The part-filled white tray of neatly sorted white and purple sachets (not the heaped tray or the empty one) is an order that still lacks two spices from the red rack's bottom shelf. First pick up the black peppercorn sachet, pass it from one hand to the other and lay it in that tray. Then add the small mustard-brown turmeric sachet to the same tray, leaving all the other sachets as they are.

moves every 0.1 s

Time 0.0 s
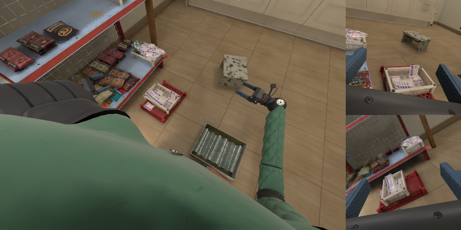C564 R604663377424507565564525573110e606671223 L393662389583507555555500417110e358644235

R500499499 L500498499500500500460
L500498504501498500460
L500499511501495499460
R500498500 L500499519502491498460
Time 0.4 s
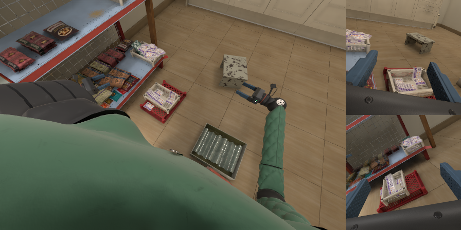C564 R604663377424507565564525572110e606671223 L393662393580506559559500419068e360645236

L499499527503487497460
L499500534503484496460
L497501536503482495474
L496501535502481495500
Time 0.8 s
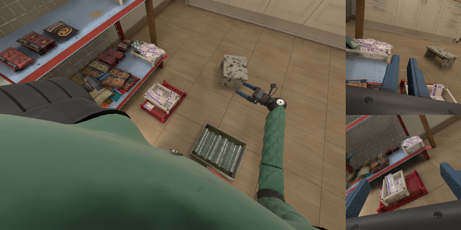C564 R603663377424507565564525573110e606671223 L392663407564498577577499436014e370655240

L495502534501480496500
L494502532501481496500
L493503531500481495500
L493505530499481495500
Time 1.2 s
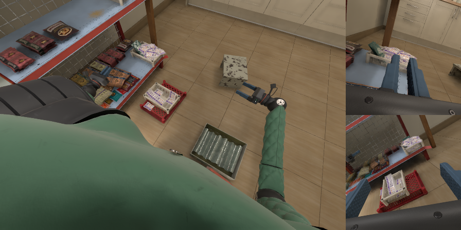C564 R603663377424507565564525572110e606671223 L389665422540494591591493459014e381663246

L493506528499480496500
L493507526498480496500
L493508523497481495500
L494509522496482495500
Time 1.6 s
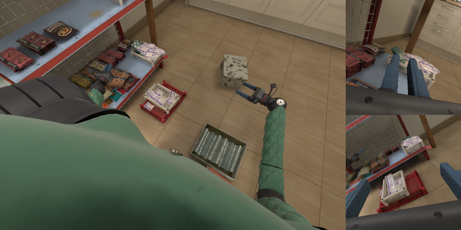C564 R603663377424507565564525573110e606671223 L386669433513496599598486486014e387667252

L495512520495481495500
L497512518494481495500e469484521
L498513515494482495500e471484524
L499514513493483495500e479488526
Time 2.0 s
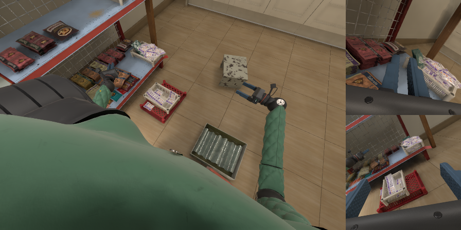C564 R603663377424507565564525572110e606671223 L385675440486504599597479514014e378663260

L501516511492483495500e490494526
L504516508490483495500e500499526
L506516507490484495500
L509516505489484495500
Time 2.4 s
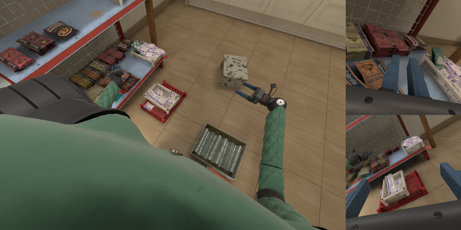C564 R603663377424507565564525573110e606671223 L387683444464519591588475540014e377662270

L511517503489485494500
L514516500488486494500
L516515498488486495500
L520513497487486495500
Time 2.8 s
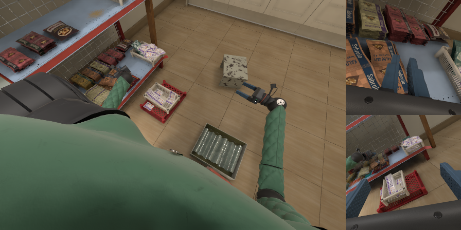C564 R603663377424507565564525572110e606671223 L393691444448538577575478562014e387667279

L522512495487487495500
L525511493486488494500
L527510492486489494500
L531508490485489494500e540511522
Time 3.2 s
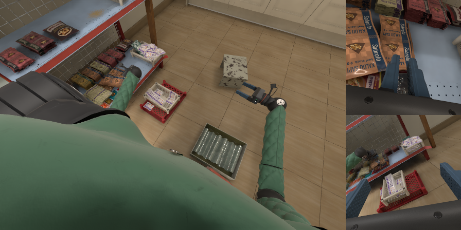C564 R603663377424507565564525572110e606671223 L404696441440556557562487578014e401672288

L533506489484489495500e541510522
L528509491485491495500e536507521
L516515496488493496500
L504517500493495497500
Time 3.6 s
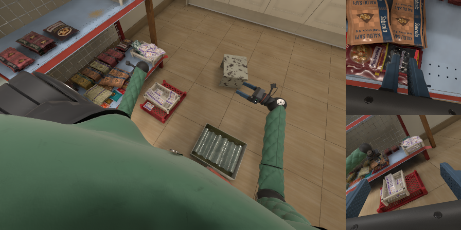C564 R603663377424507565564525573110e605671222 L413702438439570537551499586014e415675296

L495515503497498499500
L494509504
L497502502
hold
hold
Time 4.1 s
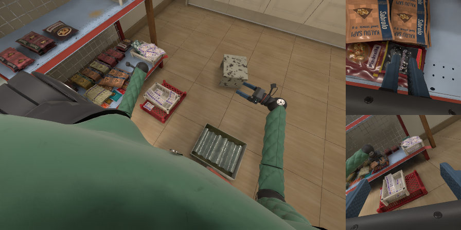C564 R603663377424507565564525572110e605671222 L411706439439571536550500586014e416675298

hold
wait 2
L499496499
hold
L499497500
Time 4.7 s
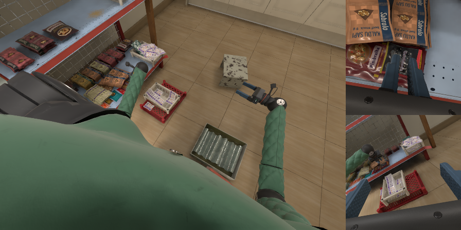C564 R603663377424507565564525573110e605671222 L411705439439571536550500586014e415675298

hold
hold
L496504500
L492511500
L488517500
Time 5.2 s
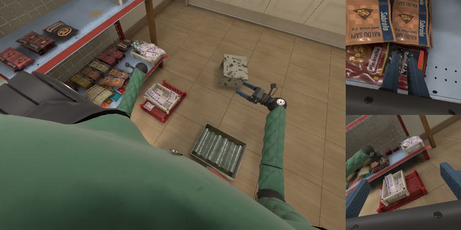C564 R603663377424507565564525573110e605671222 L409708439439571535550500586014e415674297

L488518500500501499500
L491516500
L495511501
L498505500
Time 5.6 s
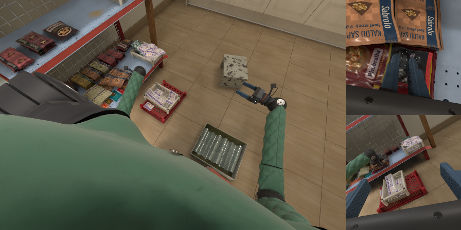C564 R603663377424507565564525572110e605671222 L405716440440571536551500586014e413674297

L500500500
hold
hold
hold
hold
hold
L501498500
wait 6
L500499499
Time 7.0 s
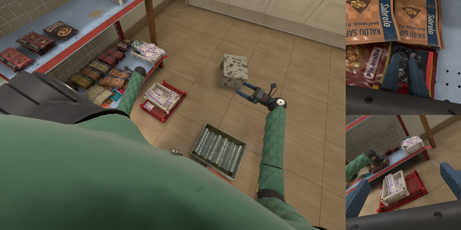C564 R603663377424507565564525573110e605671222 L406716440440571536551500586014e413674297

hold
hold
hold
L500499500
hold
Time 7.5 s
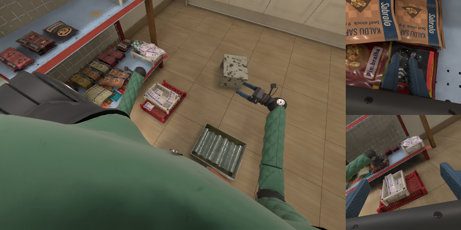C564 R603663377424507565564525573110e605671222 L406717440440571536551500586014e413674297

hold
hold
L500499500
hold
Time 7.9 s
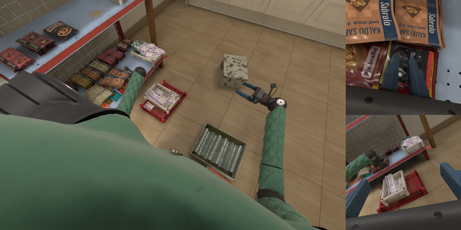C564 R603663377424507565564525573110e605671222 L406717440440571536551500586014e413674297

hold
hold
L500499499
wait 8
L500499500
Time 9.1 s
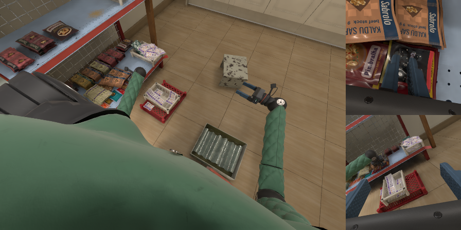C564 R603663377424507565564525573110e605671222 L406717440440571536551500586014e413674297

L501500500
L501500501
L502499503
L504498506
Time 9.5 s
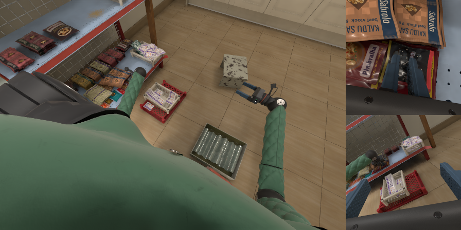C564 R603663377424507565564525573110e605671222 L406718440440571536551500586014e414674298

L507498509
L509498512
L510498514
L510498514
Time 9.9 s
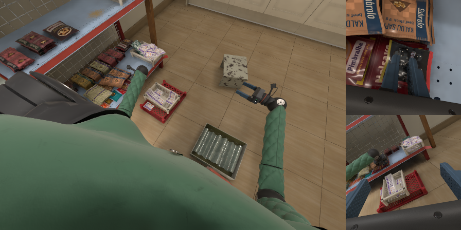C564 R603663377424507565564525573110e605671222 L409718445439571536551500586014e416673303

L510497514
L509498514
L510497515
L510498514
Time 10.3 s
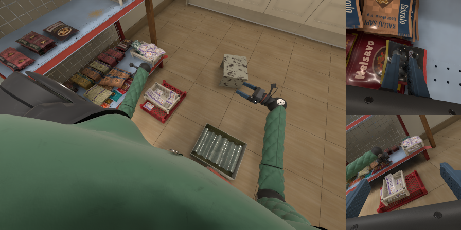C564 R603663377424507565564525572110e605671222 L414718451439571536551500586014e420672309

L510498514
L509500513
L509501512
L507503510
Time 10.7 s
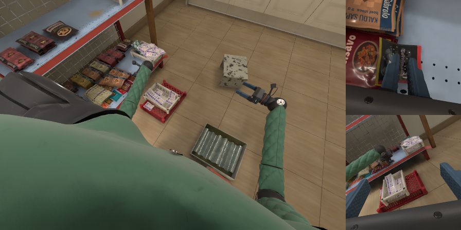C564 R603663377424507565564525572110e605671222 L417719457439571536551500586014e424670315

L506505509
L506506509
L507505509e512497511
L508502512e514496514
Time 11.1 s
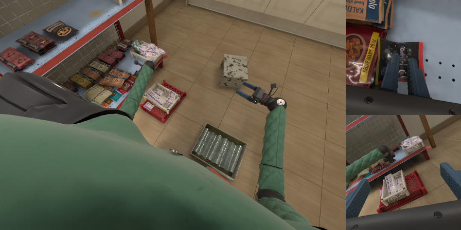C564 R603663376424507565564525572110e605671222 L420722462440571536551500586014e427669319

L509500514
L508498514
L506498511
L503498506
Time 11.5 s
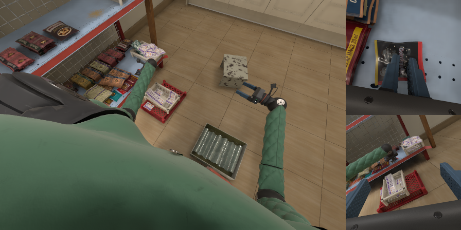C564 R603663376424507565564525572110e605671222 L423722467439571536551500586014e431667325

L502498503
hold
hold
L500494499501499500530
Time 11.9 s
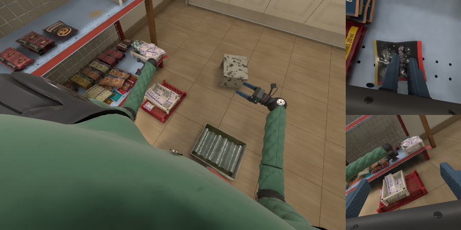C564 R603663376424507565564525572110e605671222 L424722468440571536551500586014e431667326

L500490498501497500500
L501491498500492501500
L501495498500489501500
L501498498500487500500
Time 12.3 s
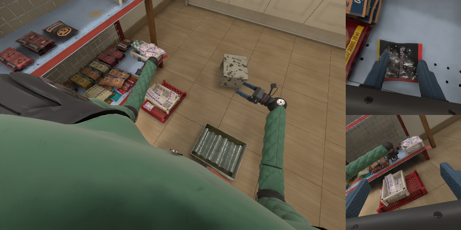C564 R603663376424507565564525573110e605671222 L424720467436570530542500591044e435666328

L500499497500488500500
L501502498500491500500
L501506499500495500500
L500506499
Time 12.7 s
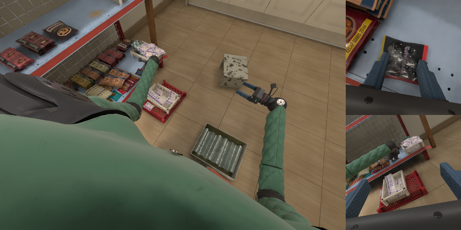C564 R603663376424507565564525572110e605671222 L424722466432571521529500596044e439664332

L501502500
L500502499
L500502499
hold
hold
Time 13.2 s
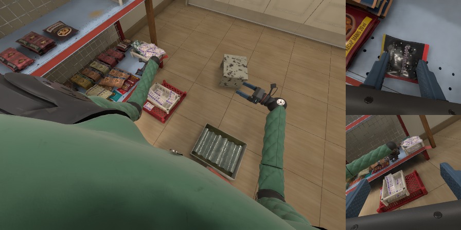C564 R603663377424507565564525573110e605671222 L424722467432570521529500596044e439664333

L500502499500500500497
hold
L499502499500500499497
hold
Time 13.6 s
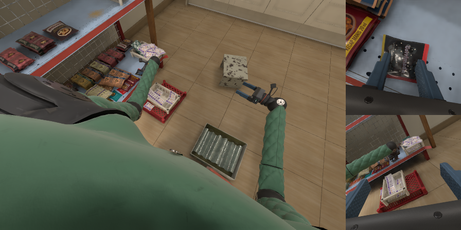C564 R603663377424507565564525573110e605671222 L424722467432570521529500596039e439664333

L499502500500500499497
hold
L500502500500500500497
hold
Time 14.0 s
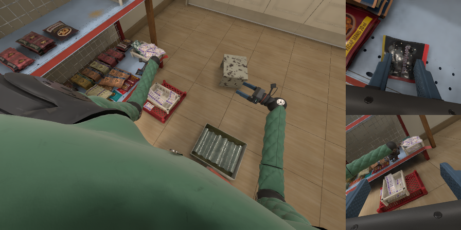C564 R603663377424507565564525573110e605671222 L424722467432570520529500596035e440664333

L499502499500500499497
hold
L499502500500501500497
hold
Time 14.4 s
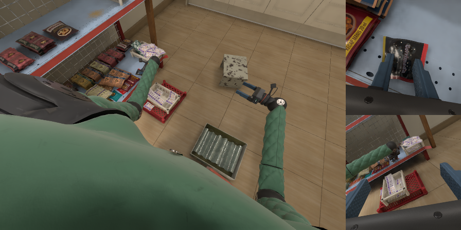C564 R603663377424507565564525573110e605671222 L424722467432570521529500596030e439664333

L499502499500500499497
L499502499
L499502499500500499497
hold
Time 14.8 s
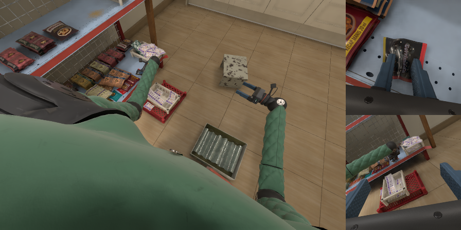C564 R603663377424507565564525573110e605671222 L424722467432570521529500596026e439664333

L500502499500500500497
L500502500
L500502500500500499497
hold
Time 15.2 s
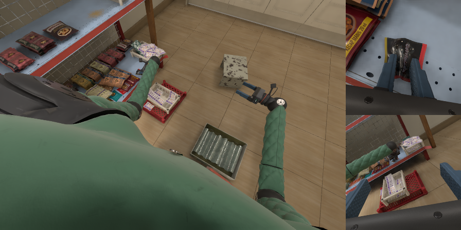C564 R603663377424507565564525573110e605671222 L424722467432570520529500596022e439664333

L500502500501500499497
hold
L500502500500501499497
hold
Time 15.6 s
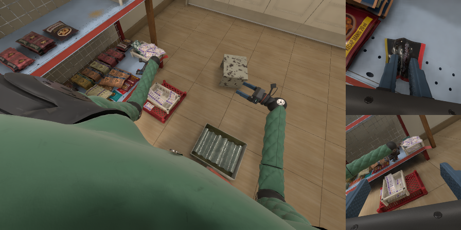C564 R603663377424507565564525573110e605671222 L424722467432570520529500596018e439664333

L500502500500500499497
hold
L500502499501500499497
hold
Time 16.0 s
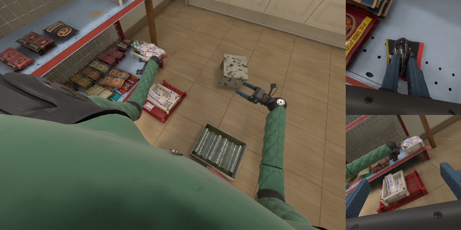C564 R603663377424507565564525573110e605671222 L424722467432570520529500596014e439664333

L500502499500501500497
hold
L500502500500500499497
hold
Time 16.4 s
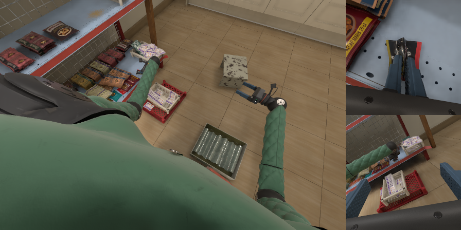C564 R603663377424507565564525573110e605671222 L424722467432570521529500596007e439664333

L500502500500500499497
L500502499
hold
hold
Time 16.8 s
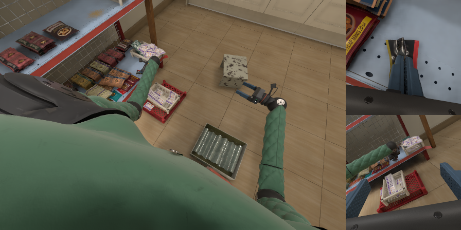C564 R603663377424507565564525573110e605671222 L424722467432570521529500596002e439664333

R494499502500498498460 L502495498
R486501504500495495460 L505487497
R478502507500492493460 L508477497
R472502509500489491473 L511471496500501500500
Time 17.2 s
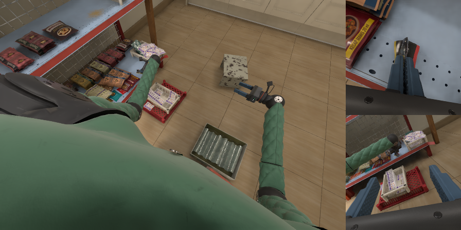C564 R597664378420512559560521577070e607670225 L426718466432571521529500596004e439665331

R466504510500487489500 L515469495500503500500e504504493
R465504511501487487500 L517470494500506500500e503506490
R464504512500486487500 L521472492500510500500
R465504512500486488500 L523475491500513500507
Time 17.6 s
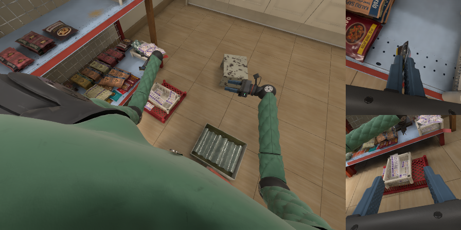C564 R582666383414527543547511588062e610666236 L434705463435571527538500593005e439667326

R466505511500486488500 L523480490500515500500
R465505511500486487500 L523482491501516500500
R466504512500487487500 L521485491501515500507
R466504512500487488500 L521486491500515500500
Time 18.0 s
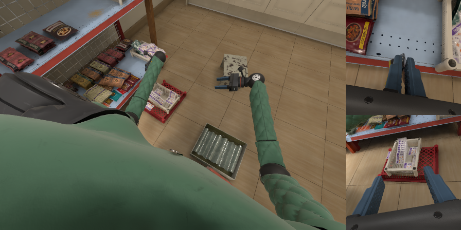C564 R566669389413543524529504596062e612660250 L444698459443571541558499581003e434671318

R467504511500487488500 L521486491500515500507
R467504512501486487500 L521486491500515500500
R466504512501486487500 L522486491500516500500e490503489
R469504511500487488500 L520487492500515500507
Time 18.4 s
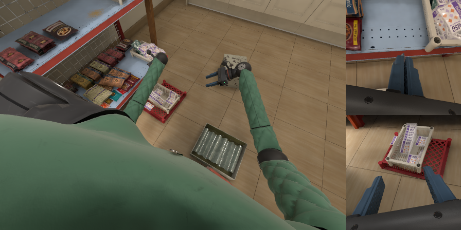C564 R552671394419559507509500600062e610654266 L454693455453571553575500566002e429672312

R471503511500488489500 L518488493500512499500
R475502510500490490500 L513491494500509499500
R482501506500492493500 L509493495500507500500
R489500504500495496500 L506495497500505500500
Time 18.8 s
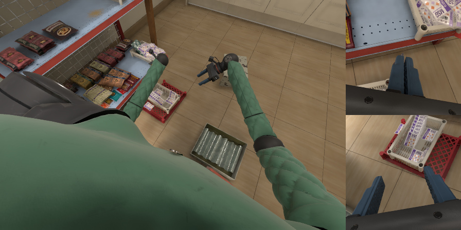C564 R541673398428569495493500600062e606647278 L460690452462571559584500554002e425673309

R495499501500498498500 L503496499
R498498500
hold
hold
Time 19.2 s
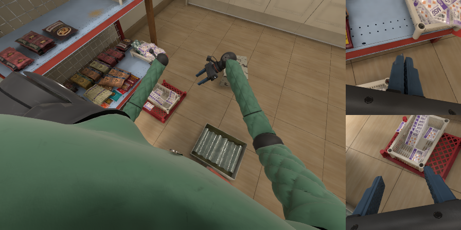C564 R540673398429571494491500600062e605646279 L460689452463571560585499552002e424673309

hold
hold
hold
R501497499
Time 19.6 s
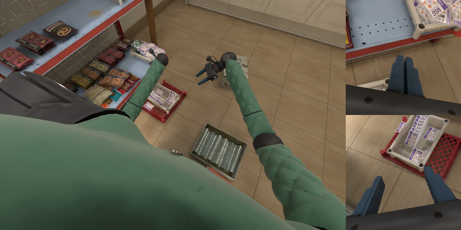C564 R540673398429571494492500600062e605646279 L460689452463571560585499552002e424673309

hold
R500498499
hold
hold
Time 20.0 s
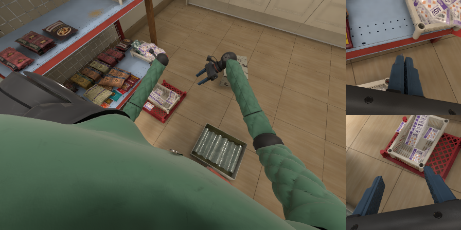C564 R540673398429571494492500600062e605647279 L461689452463571560585499552002e424673309

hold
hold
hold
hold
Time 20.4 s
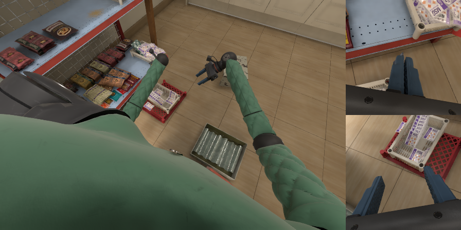C564 R540673398429571494492500600062e605647279 L461689452463571560585499552002e424673309

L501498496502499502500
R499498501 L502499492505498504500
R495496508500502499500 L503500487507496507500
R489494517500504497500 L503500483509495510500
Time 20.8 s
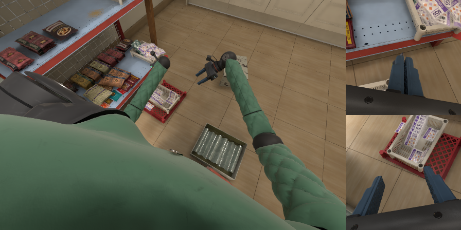C564 R539673400430571495493500600062e605646280 L461690449458565563583501555002e424674306

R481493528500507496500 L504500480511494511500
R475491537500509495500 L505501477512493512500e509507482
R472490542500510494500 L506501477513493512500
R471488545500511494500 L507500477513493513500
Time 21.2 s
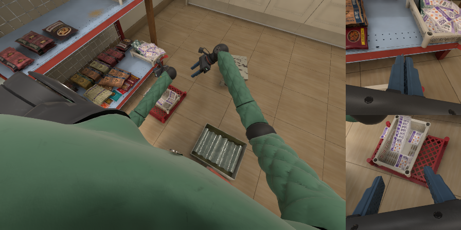C564 R530670415435576502505501600062e596640292 L463690440442546568577505563002e426676299

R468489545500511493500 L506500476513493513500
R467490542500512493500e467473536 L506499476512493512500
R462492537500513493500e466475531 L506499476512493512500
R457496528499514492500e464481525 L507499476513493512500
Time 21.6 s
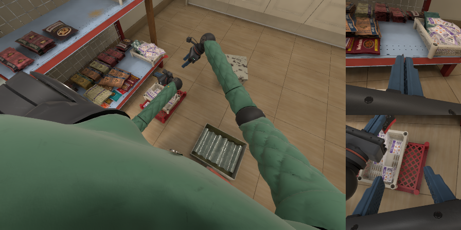C564 R520666436444582512522501598062e586629309 L471690433429521567570506572002e432677297

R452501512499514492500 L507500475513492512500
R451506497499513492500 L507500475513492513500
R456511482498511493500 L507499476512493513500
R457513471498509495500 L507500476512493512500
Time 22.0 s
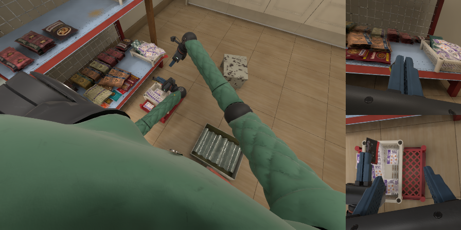C564 R499668436456588519540500592062e575629311 L474691423421495561561504579002e435678295

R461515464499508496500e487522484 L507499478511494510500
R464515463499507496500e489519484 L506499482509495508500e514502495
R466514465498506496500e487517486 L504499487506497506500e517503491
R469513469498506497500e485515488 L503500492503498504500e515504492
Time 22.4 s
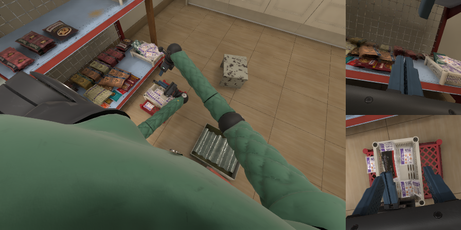C564 R483676421464591521550500587062e570639304 L477692415418477553555500584002e440679293

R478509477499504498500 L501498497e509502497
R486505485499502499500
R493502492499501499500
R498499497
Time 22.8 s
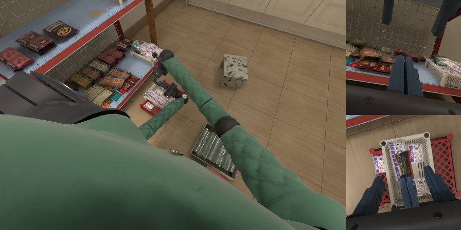C564 R476679415467592521554500584062e567642301 L477691414418476552554500584002e442679292

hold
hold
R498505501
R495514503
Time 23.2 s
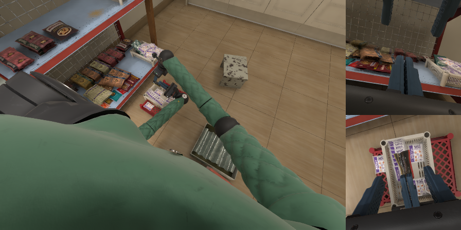C564 R476680415467592521554500584062e566642301 L477691414418476552554500584002e442679292

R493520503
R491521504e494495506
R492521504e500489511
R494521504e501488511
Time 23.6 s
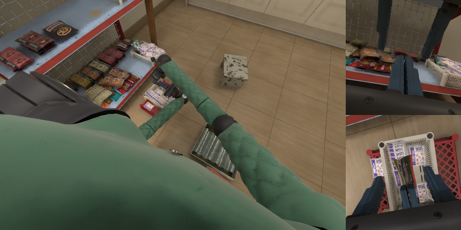C564 R473689417467592521554500584062e564640303 L477691414418476552554500584002e442679292

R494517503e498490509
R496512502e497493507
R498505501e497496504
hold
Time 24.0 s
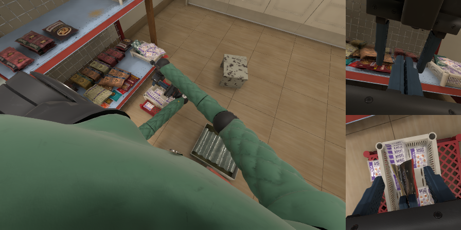C564 R471696418467592521554500584062e564637306 L477691414418476552554500584002e442679292

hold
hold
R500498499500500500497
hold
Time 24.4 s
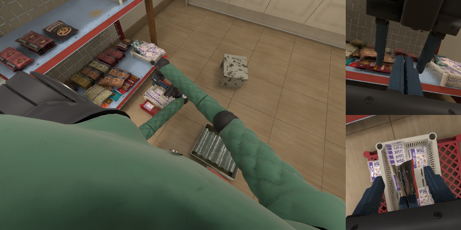C564 R471696418467592521554500584062e564637306 L477691414418476552554500584002e442679292

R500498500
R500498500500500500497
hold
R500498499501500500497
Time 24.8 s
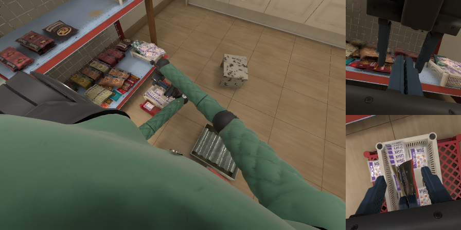C564 R471696418467592521554500584056e564637306 L477691414418476552554500584002e442679292

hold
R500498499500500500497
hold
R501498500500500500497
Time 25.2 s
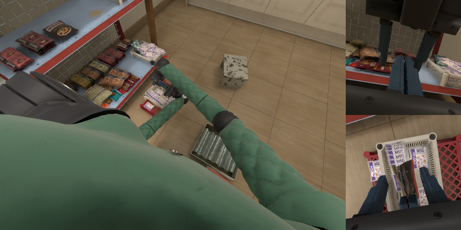C564 R471696418467592521554500584050e564637306 L477691414418476552554500584002e442679292

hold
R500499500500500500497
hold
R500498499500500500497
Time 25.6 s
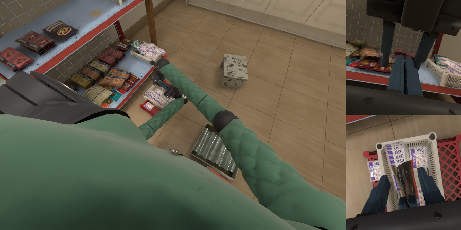C564 R471696418467592521554500584044e564637306 L477691414418476552554500584002e442679292

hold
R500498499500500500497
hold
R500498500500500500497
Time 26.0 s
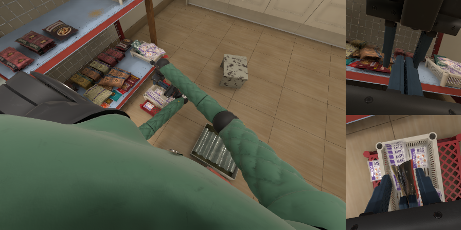C564 R471696418468592521554500584038e564637306 L477691414418476552554500584002e442679292

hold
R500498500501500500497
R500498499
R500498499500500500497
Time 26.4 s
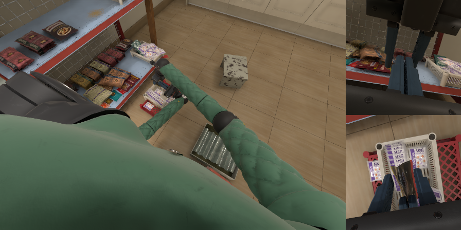C564 R471696418468592522554499584032e564637306 L477691414418476552554500584002e442679292

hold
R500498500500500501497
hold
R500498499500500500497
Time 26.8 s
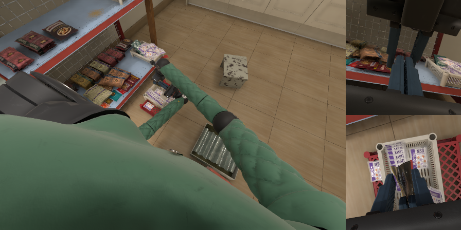C564 R471696418467592521554500584026e564637306 L477691414418476552554500584002e442679292

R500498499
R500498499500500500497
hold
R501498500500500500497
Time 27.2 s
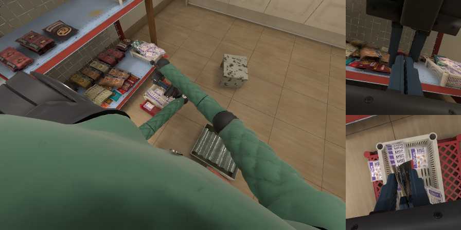C564 R471696418467592521554500584020e564638306 L477691414418476552554500584002e442679292

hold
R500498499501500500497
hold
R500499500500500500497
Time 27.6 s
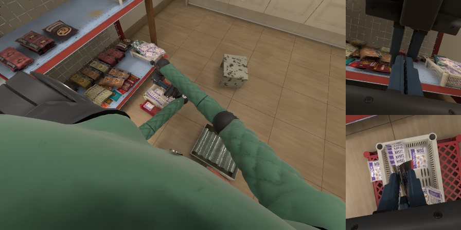C564 R471696418467592522554499584014e564638306 L477691414418476552554500584002e442679292

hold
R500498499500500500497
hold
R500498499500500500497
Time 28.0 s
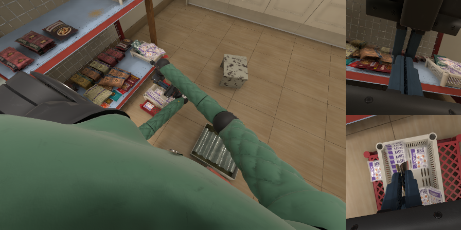C564 R471696418467592521554500584007e564638306 L477691414418476552554500584002e442679292

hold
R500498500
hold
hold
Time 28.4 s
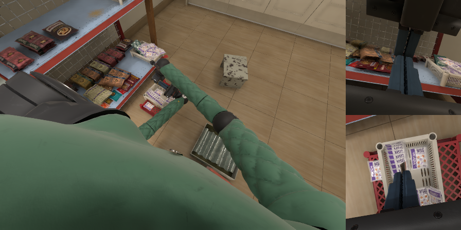C564 R471696418467592521554500584002e564637306 L477691414418476552554500584002e442679292

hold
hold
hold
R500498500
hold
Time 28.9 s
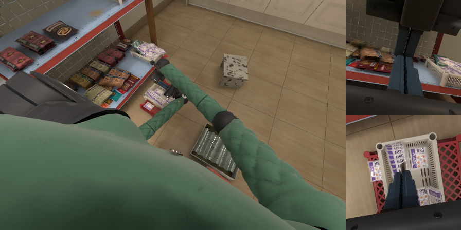C564 R471696418467592521554500584002e564637306 L477691414418476552554500584002e442679292

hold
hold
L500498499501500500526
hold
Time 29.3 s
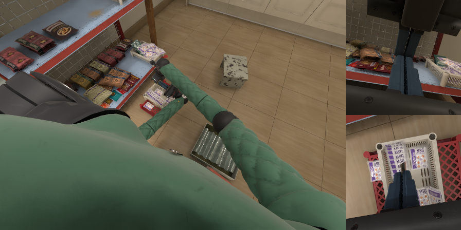C564 R471696418467592521554500584002e564637306 L477691414418475552554500584002e442679292

hold
hold
hold
hold
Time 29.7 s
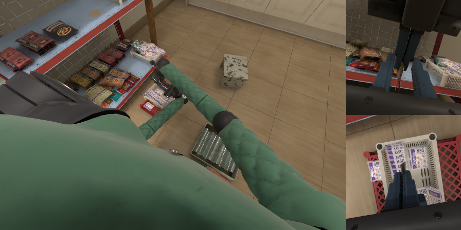C564 R471696418467592521554500584002e564637306 L477691414418475552554499584028e442679292

L505500497
L513502492e515502495
L517504481499500499500e524505478
L514505468498500497500e520506466
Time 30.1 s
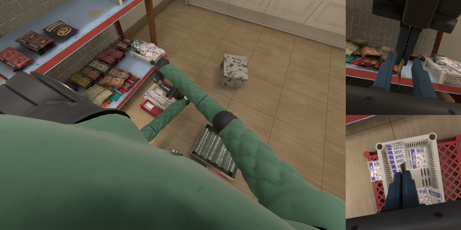C564 R471696418467592521554500584002e564637306 L481693410418476552554500584028e447680287

L500503459497499495500
L483499456495500493500
L471497455494500491500
R500498499 L467496455495500491500
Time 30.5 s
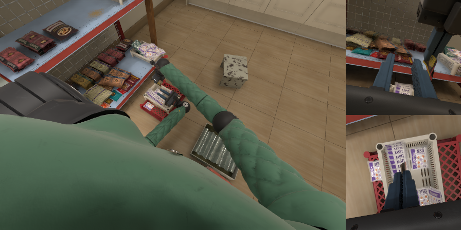C564 R471696418467592521554500584002e564637306 L476694392416489554554500584028e442682267

L463496457494499490500
L459497463493499489500e471492456
R503501497 L453498469492499488500e469490460
R508505493 L449499478492499487500e470489466
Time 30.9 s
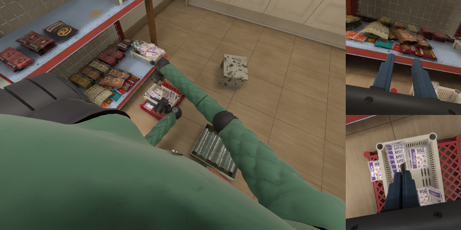C564 R471696418467592521554500584002e564638306 L458693376416509553553500585028e429678247

R516512486501501501500 L447500487492499486500e472489472
R524518480501502501500 L446500495492499485500e474490479
R528523476501502501500 L446500501491499485500e476491486
R528527474501502502500 L447500505491499485500e477491493
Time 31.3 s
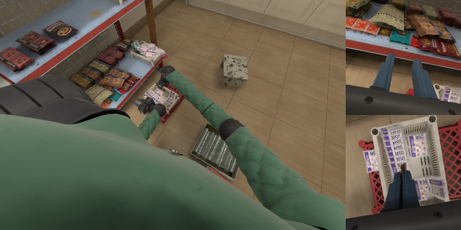C564 R480704410467591523555499583002e574645298 L435694374420534549552499585028e417674237

R526532476501502502500 L447501507491499486500
R521538481500502501500e513516478 L447501508491499486500
R512543489e500511487 L448502508492499486500
R503547496e487507494 L447504509492499486500
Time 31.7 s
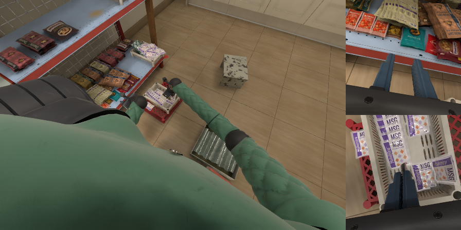C564 R485722399466591524557500582002e576653285 L407696374429556542551500586028e403671233

R497543501e479504499 L448508511493500488500
R497537502e478502501 L449512513494500490500
R498528502501500500500e483501501 L456518515496499493500
R499520501e487500501 L462522517
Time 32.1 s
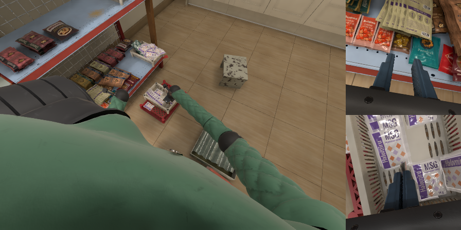C564 R488737403465591524558500582002e573654288 L392700382438569537550500586028e397667240

R501515500e490501501 L472521515499500499500
R500512500e490500501 L481515510
R499508499e492500501 L490508505
L496501502
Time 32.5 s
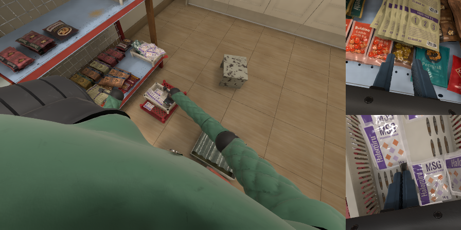C564 R488744403465591524557500582002e570654288 L381709388439571535550500587028e394666244

hold
L500498500
hold
hold
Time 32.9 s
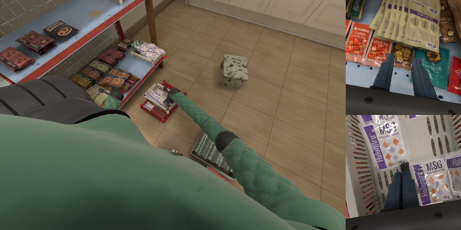C564 R488744403466591525558500582002e570654288 L381709388439571535550500586028e394666245

R500498500500500500528
hold
hold
hold
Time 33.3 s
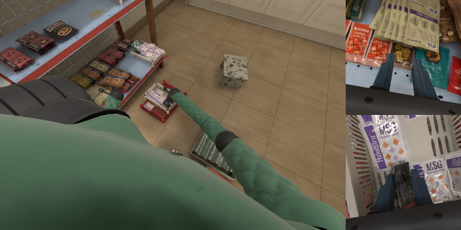C564 R488744403466591524558500582030e570654288 L381709388439571535550500586028e394666245

R500497500
R501488499
R503477498
R506464497e521499497
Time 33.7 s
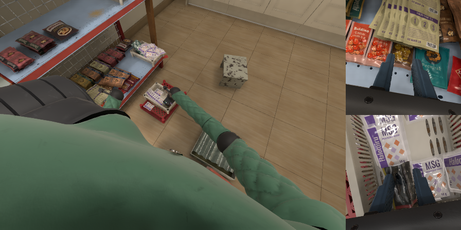C564 R489740403466591524558500582030e573654287 L381709388439571535550500586028e394666245

R510455496501500501500e528498497
R520452496501499503500e536498493
R529454496502497505500e540498490
R538460497504496506500e543498486
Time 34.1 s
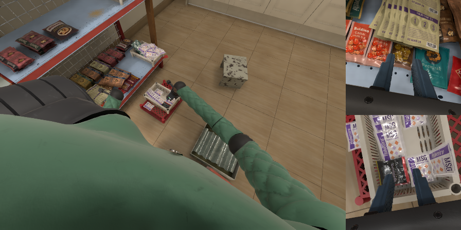C564 R497721401462589526556500583030e588654284 L381709388439571535550500586028e394666245

R543467497504496508500e543497483 L499499500
R546472498504495509500e541496482 L496505502
R548472499505495509500e540496482 L492512505501501500500
R547472499505495509500e537495482 L489518508501502500500
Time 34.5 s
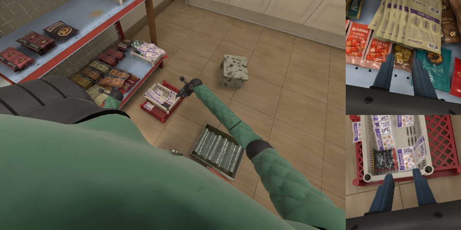C563 R516708400450582529551501586030e606652276 L379712389439571536551500586028e394666245

R547473498505495509500e534494482 L487521508
R544475498505496508500e530494483 L490518506500501500500
R539477498504496507500 L496514502
R530482499503497506500 L499508500
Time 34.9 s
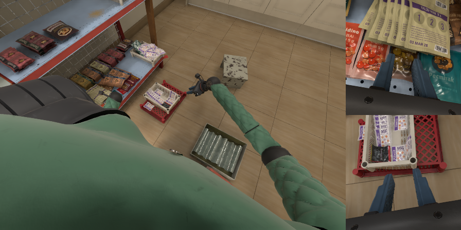C564 R530699396439573530545500590030e616651265 L370721388439571537552500586028e389667244

R518488499502498504500 L500504500
R509494499
hold
hold
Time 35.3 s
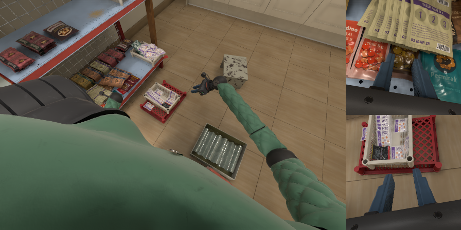C564 R535696396436571530543500590030e619650264 L370723388439570537552500586028e389667244

hold
hold
hold
L501500500500500500497
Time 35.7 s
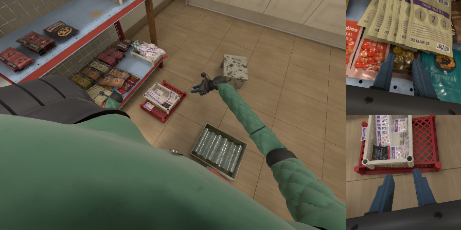C564 R535696396436571530543500590030e619650264 L370723388439570537552500586028e389667244

hold
L500500500500500500497
R501498499
L500500499500500499497
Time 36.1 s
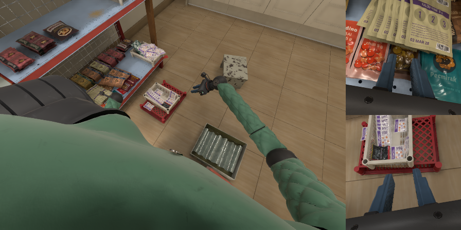C564 R535696396436571530543500590030e619650264 L370723389439570537552500586021e389667245

hold
L500500499500500500497
hold
L500500499500500500497
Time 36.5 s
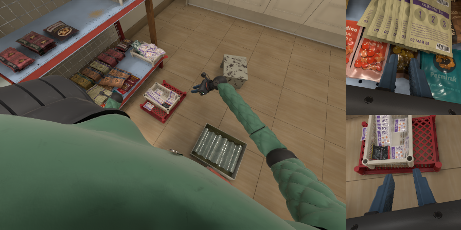C564 R535696396436571530543500590030e619650264 L370723389439570537552500586017e389667245

hold
L500500500500500499497
hold
L500500499500500500497
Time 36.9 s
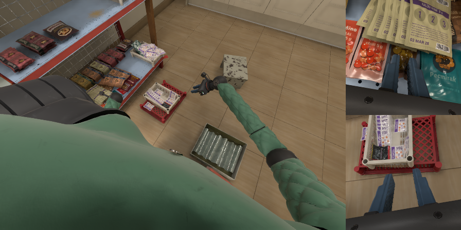C564 R535696396436571530543500590030e619650264 L370723389439570537552500586012e389667245

hold
L500500499500500500497
hold
L500500499500500500497
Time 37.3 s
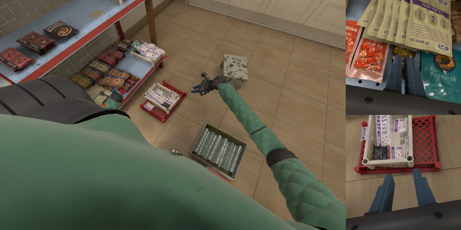C564 R535696396436571530543500590030e619650264 L370723389439570537552500586002e389667244

hold
hold
hold
hold
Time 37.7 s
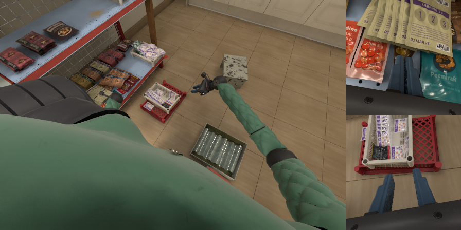C564 R535696396436571530543500590030e619650264 L370723388439570537552500586002e389667244

hold
hold
hold
hold
hold
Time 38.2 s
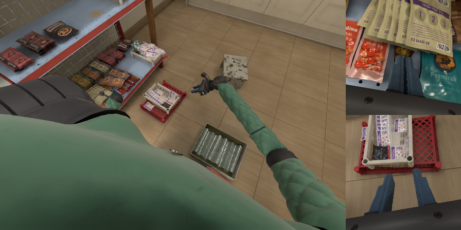C564 R535696396436571530543500590030e619650264 L370723388439570537552500586002e389667244

hold
hold
hold
hold
hold
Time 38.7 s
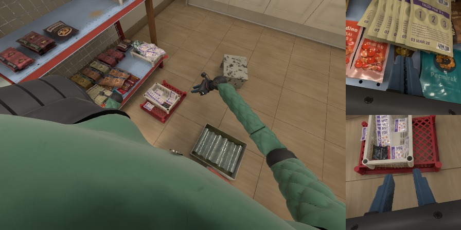C564 R535696396436571530543500590030e619650264 L370723388439570537552500586002e389667244

L501496499
L503491498
L505486496
L508484494
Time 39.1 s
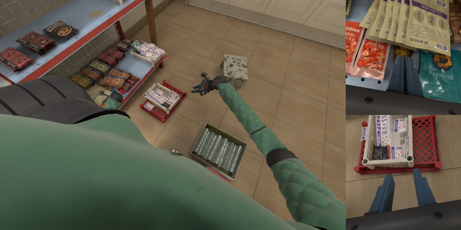C564 R535696396436571530543500590030e619650263 L371720387439570537552500586002e389667243

L511483492
L514482490
R500499500 L519476488e506502490
L524470486e508502489
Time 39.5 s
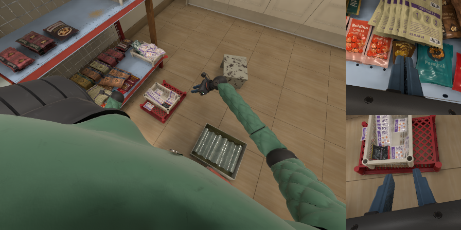C564 R535696396436571530543500590030e619650263 L378712383439570537552500585002e390667239

L530465484e509502490
L536463485500500499500e511503493
L542470494499500498500e515508505
L547480505498500498500e520513518
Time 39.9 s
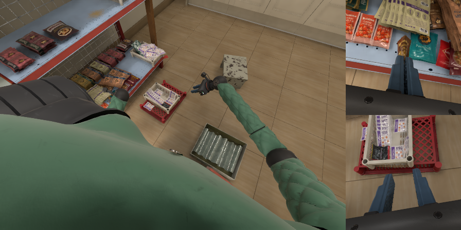C564 R535696396436571530543500590030e619650264 L393698378440571537552499585002e394668237

L549493516497501497500e525517529
L548503524497501496500e528517536
L547508528497501496500e529516539
L547509530498501495500e530514539
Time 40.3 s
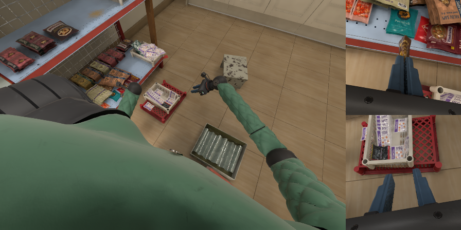C564 R535696396436571530543500590030e619650264 L413698387445576534553501585002e406675250

L547510530498501495500e531513539
L546510530497501495500e532510538
L546510529497502495500e532508537
L547510529497502495500e533506536
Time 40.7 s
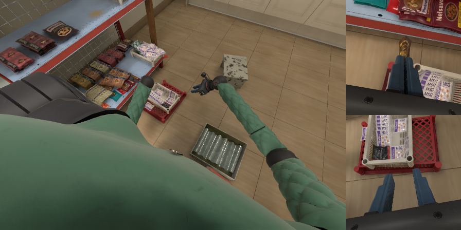C564 R535696396436571530543500590030e619650263 L433703400451581532555500584002e419680266

L546510529497501496500e534505536
L545509529498501496500e533503535
L546510529498502495500e534501534
L545512529497502495500e534499534
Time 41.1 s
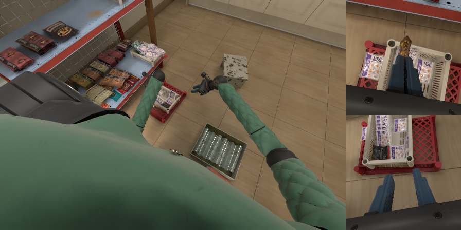C564 R535696396436571530543500590030e618650263 L453709413456585529556500583002e433681281

L542519529497501495500e532498533
L536527528498501496500e528497529
L520538521499501497500e518497520
L505545514e507497511
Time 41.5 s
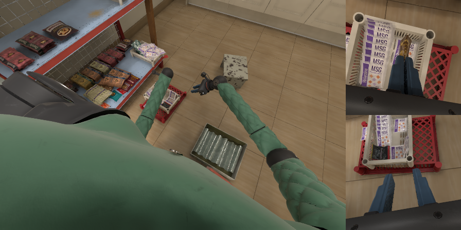C564 R535696396436571530543500590030e618650263 L467721425461588526557501582002e444680293

L497545508e502499506
L496539503e501499504
L498529500e501500502
L501519498e502500501
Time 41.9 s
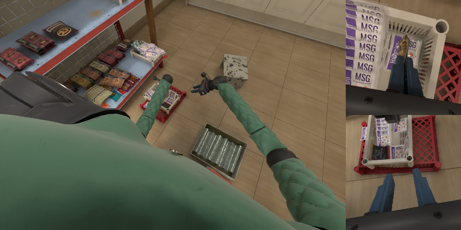C564 R535696396436571530543500590030e618650263 L466738427462589526557500582002e445680294

L503515497e503500501
L503512497e503500501
L501506499e502500501
hold
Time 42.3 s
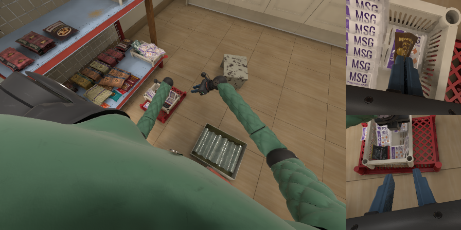C564 R535696396436571530543500590030e618650263 L467744426462589527557500582002e446680294

L500498500
hold
L500498500500500500528
hold
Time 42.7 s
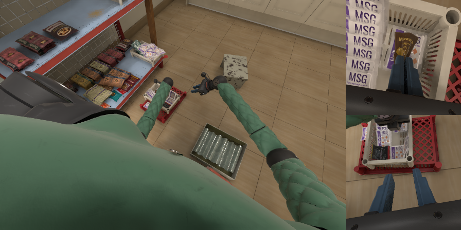C564 R535696396436571530543500590030e618650263 L467744426462589527557500582002e446680294

hold
hold
hold
hold
L500497499
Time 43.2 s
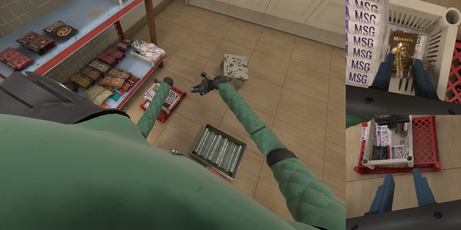C564 R535696396436571530543500590030e618650263 L467744426462589527557500582030e446680294

L502490498
L504480498
L505468496
L506459493
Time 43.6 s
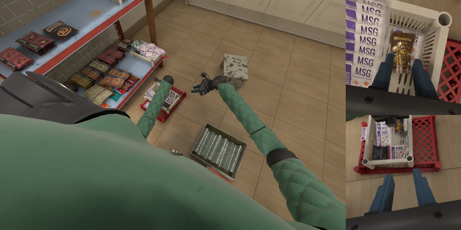C564 R535696396436571530543500590030e618650263 L469736425462589527557500582030e445680293

L505455488501501502500e499502490
L502454482503503503500e495503484
L499456475504504505500
L495460471505505507500
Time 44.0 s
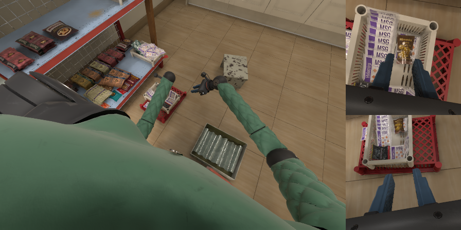C564 R535696396436571530543500590030e618650263 L470718418460586531560499580030e442681286

L494462466506506508500
L492465465507506508500
L493468466506506508500e476500471
L494474472505506507500e480499477
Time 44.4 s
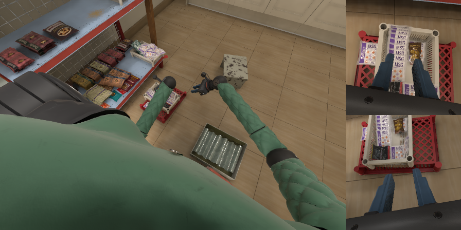C564 R535696396436571530543500590030e618650263 L468703403454578543568499574030e431682273

L495480480504504505500
L497487486503502503500
L498493493501501502500
hold
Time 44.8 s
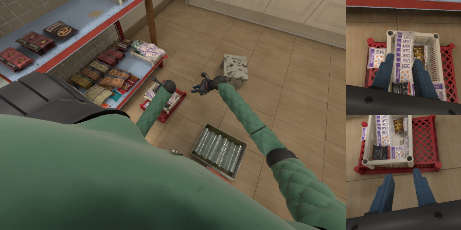C564 R535696396436571530543500590030e618650263 L466697397452574548571500570030e426681267

L500498500
hold
hold
hold
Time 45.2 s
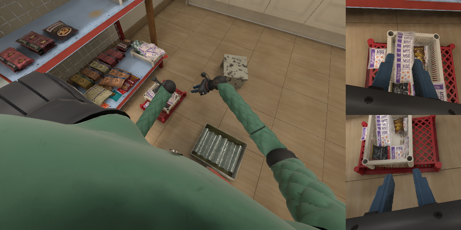C564 R535696396436571530543500590030e618650263 L466697397452574548571500570030e426681267

hold
hold
hold
hold
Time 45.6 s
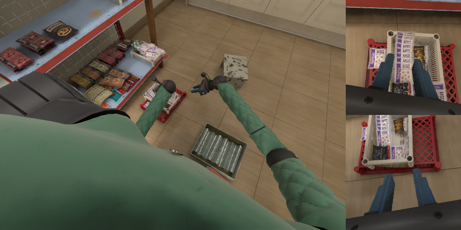C564 R535696396436571530543500590030e618650263 L466697397452574548571500570030e426681267

done
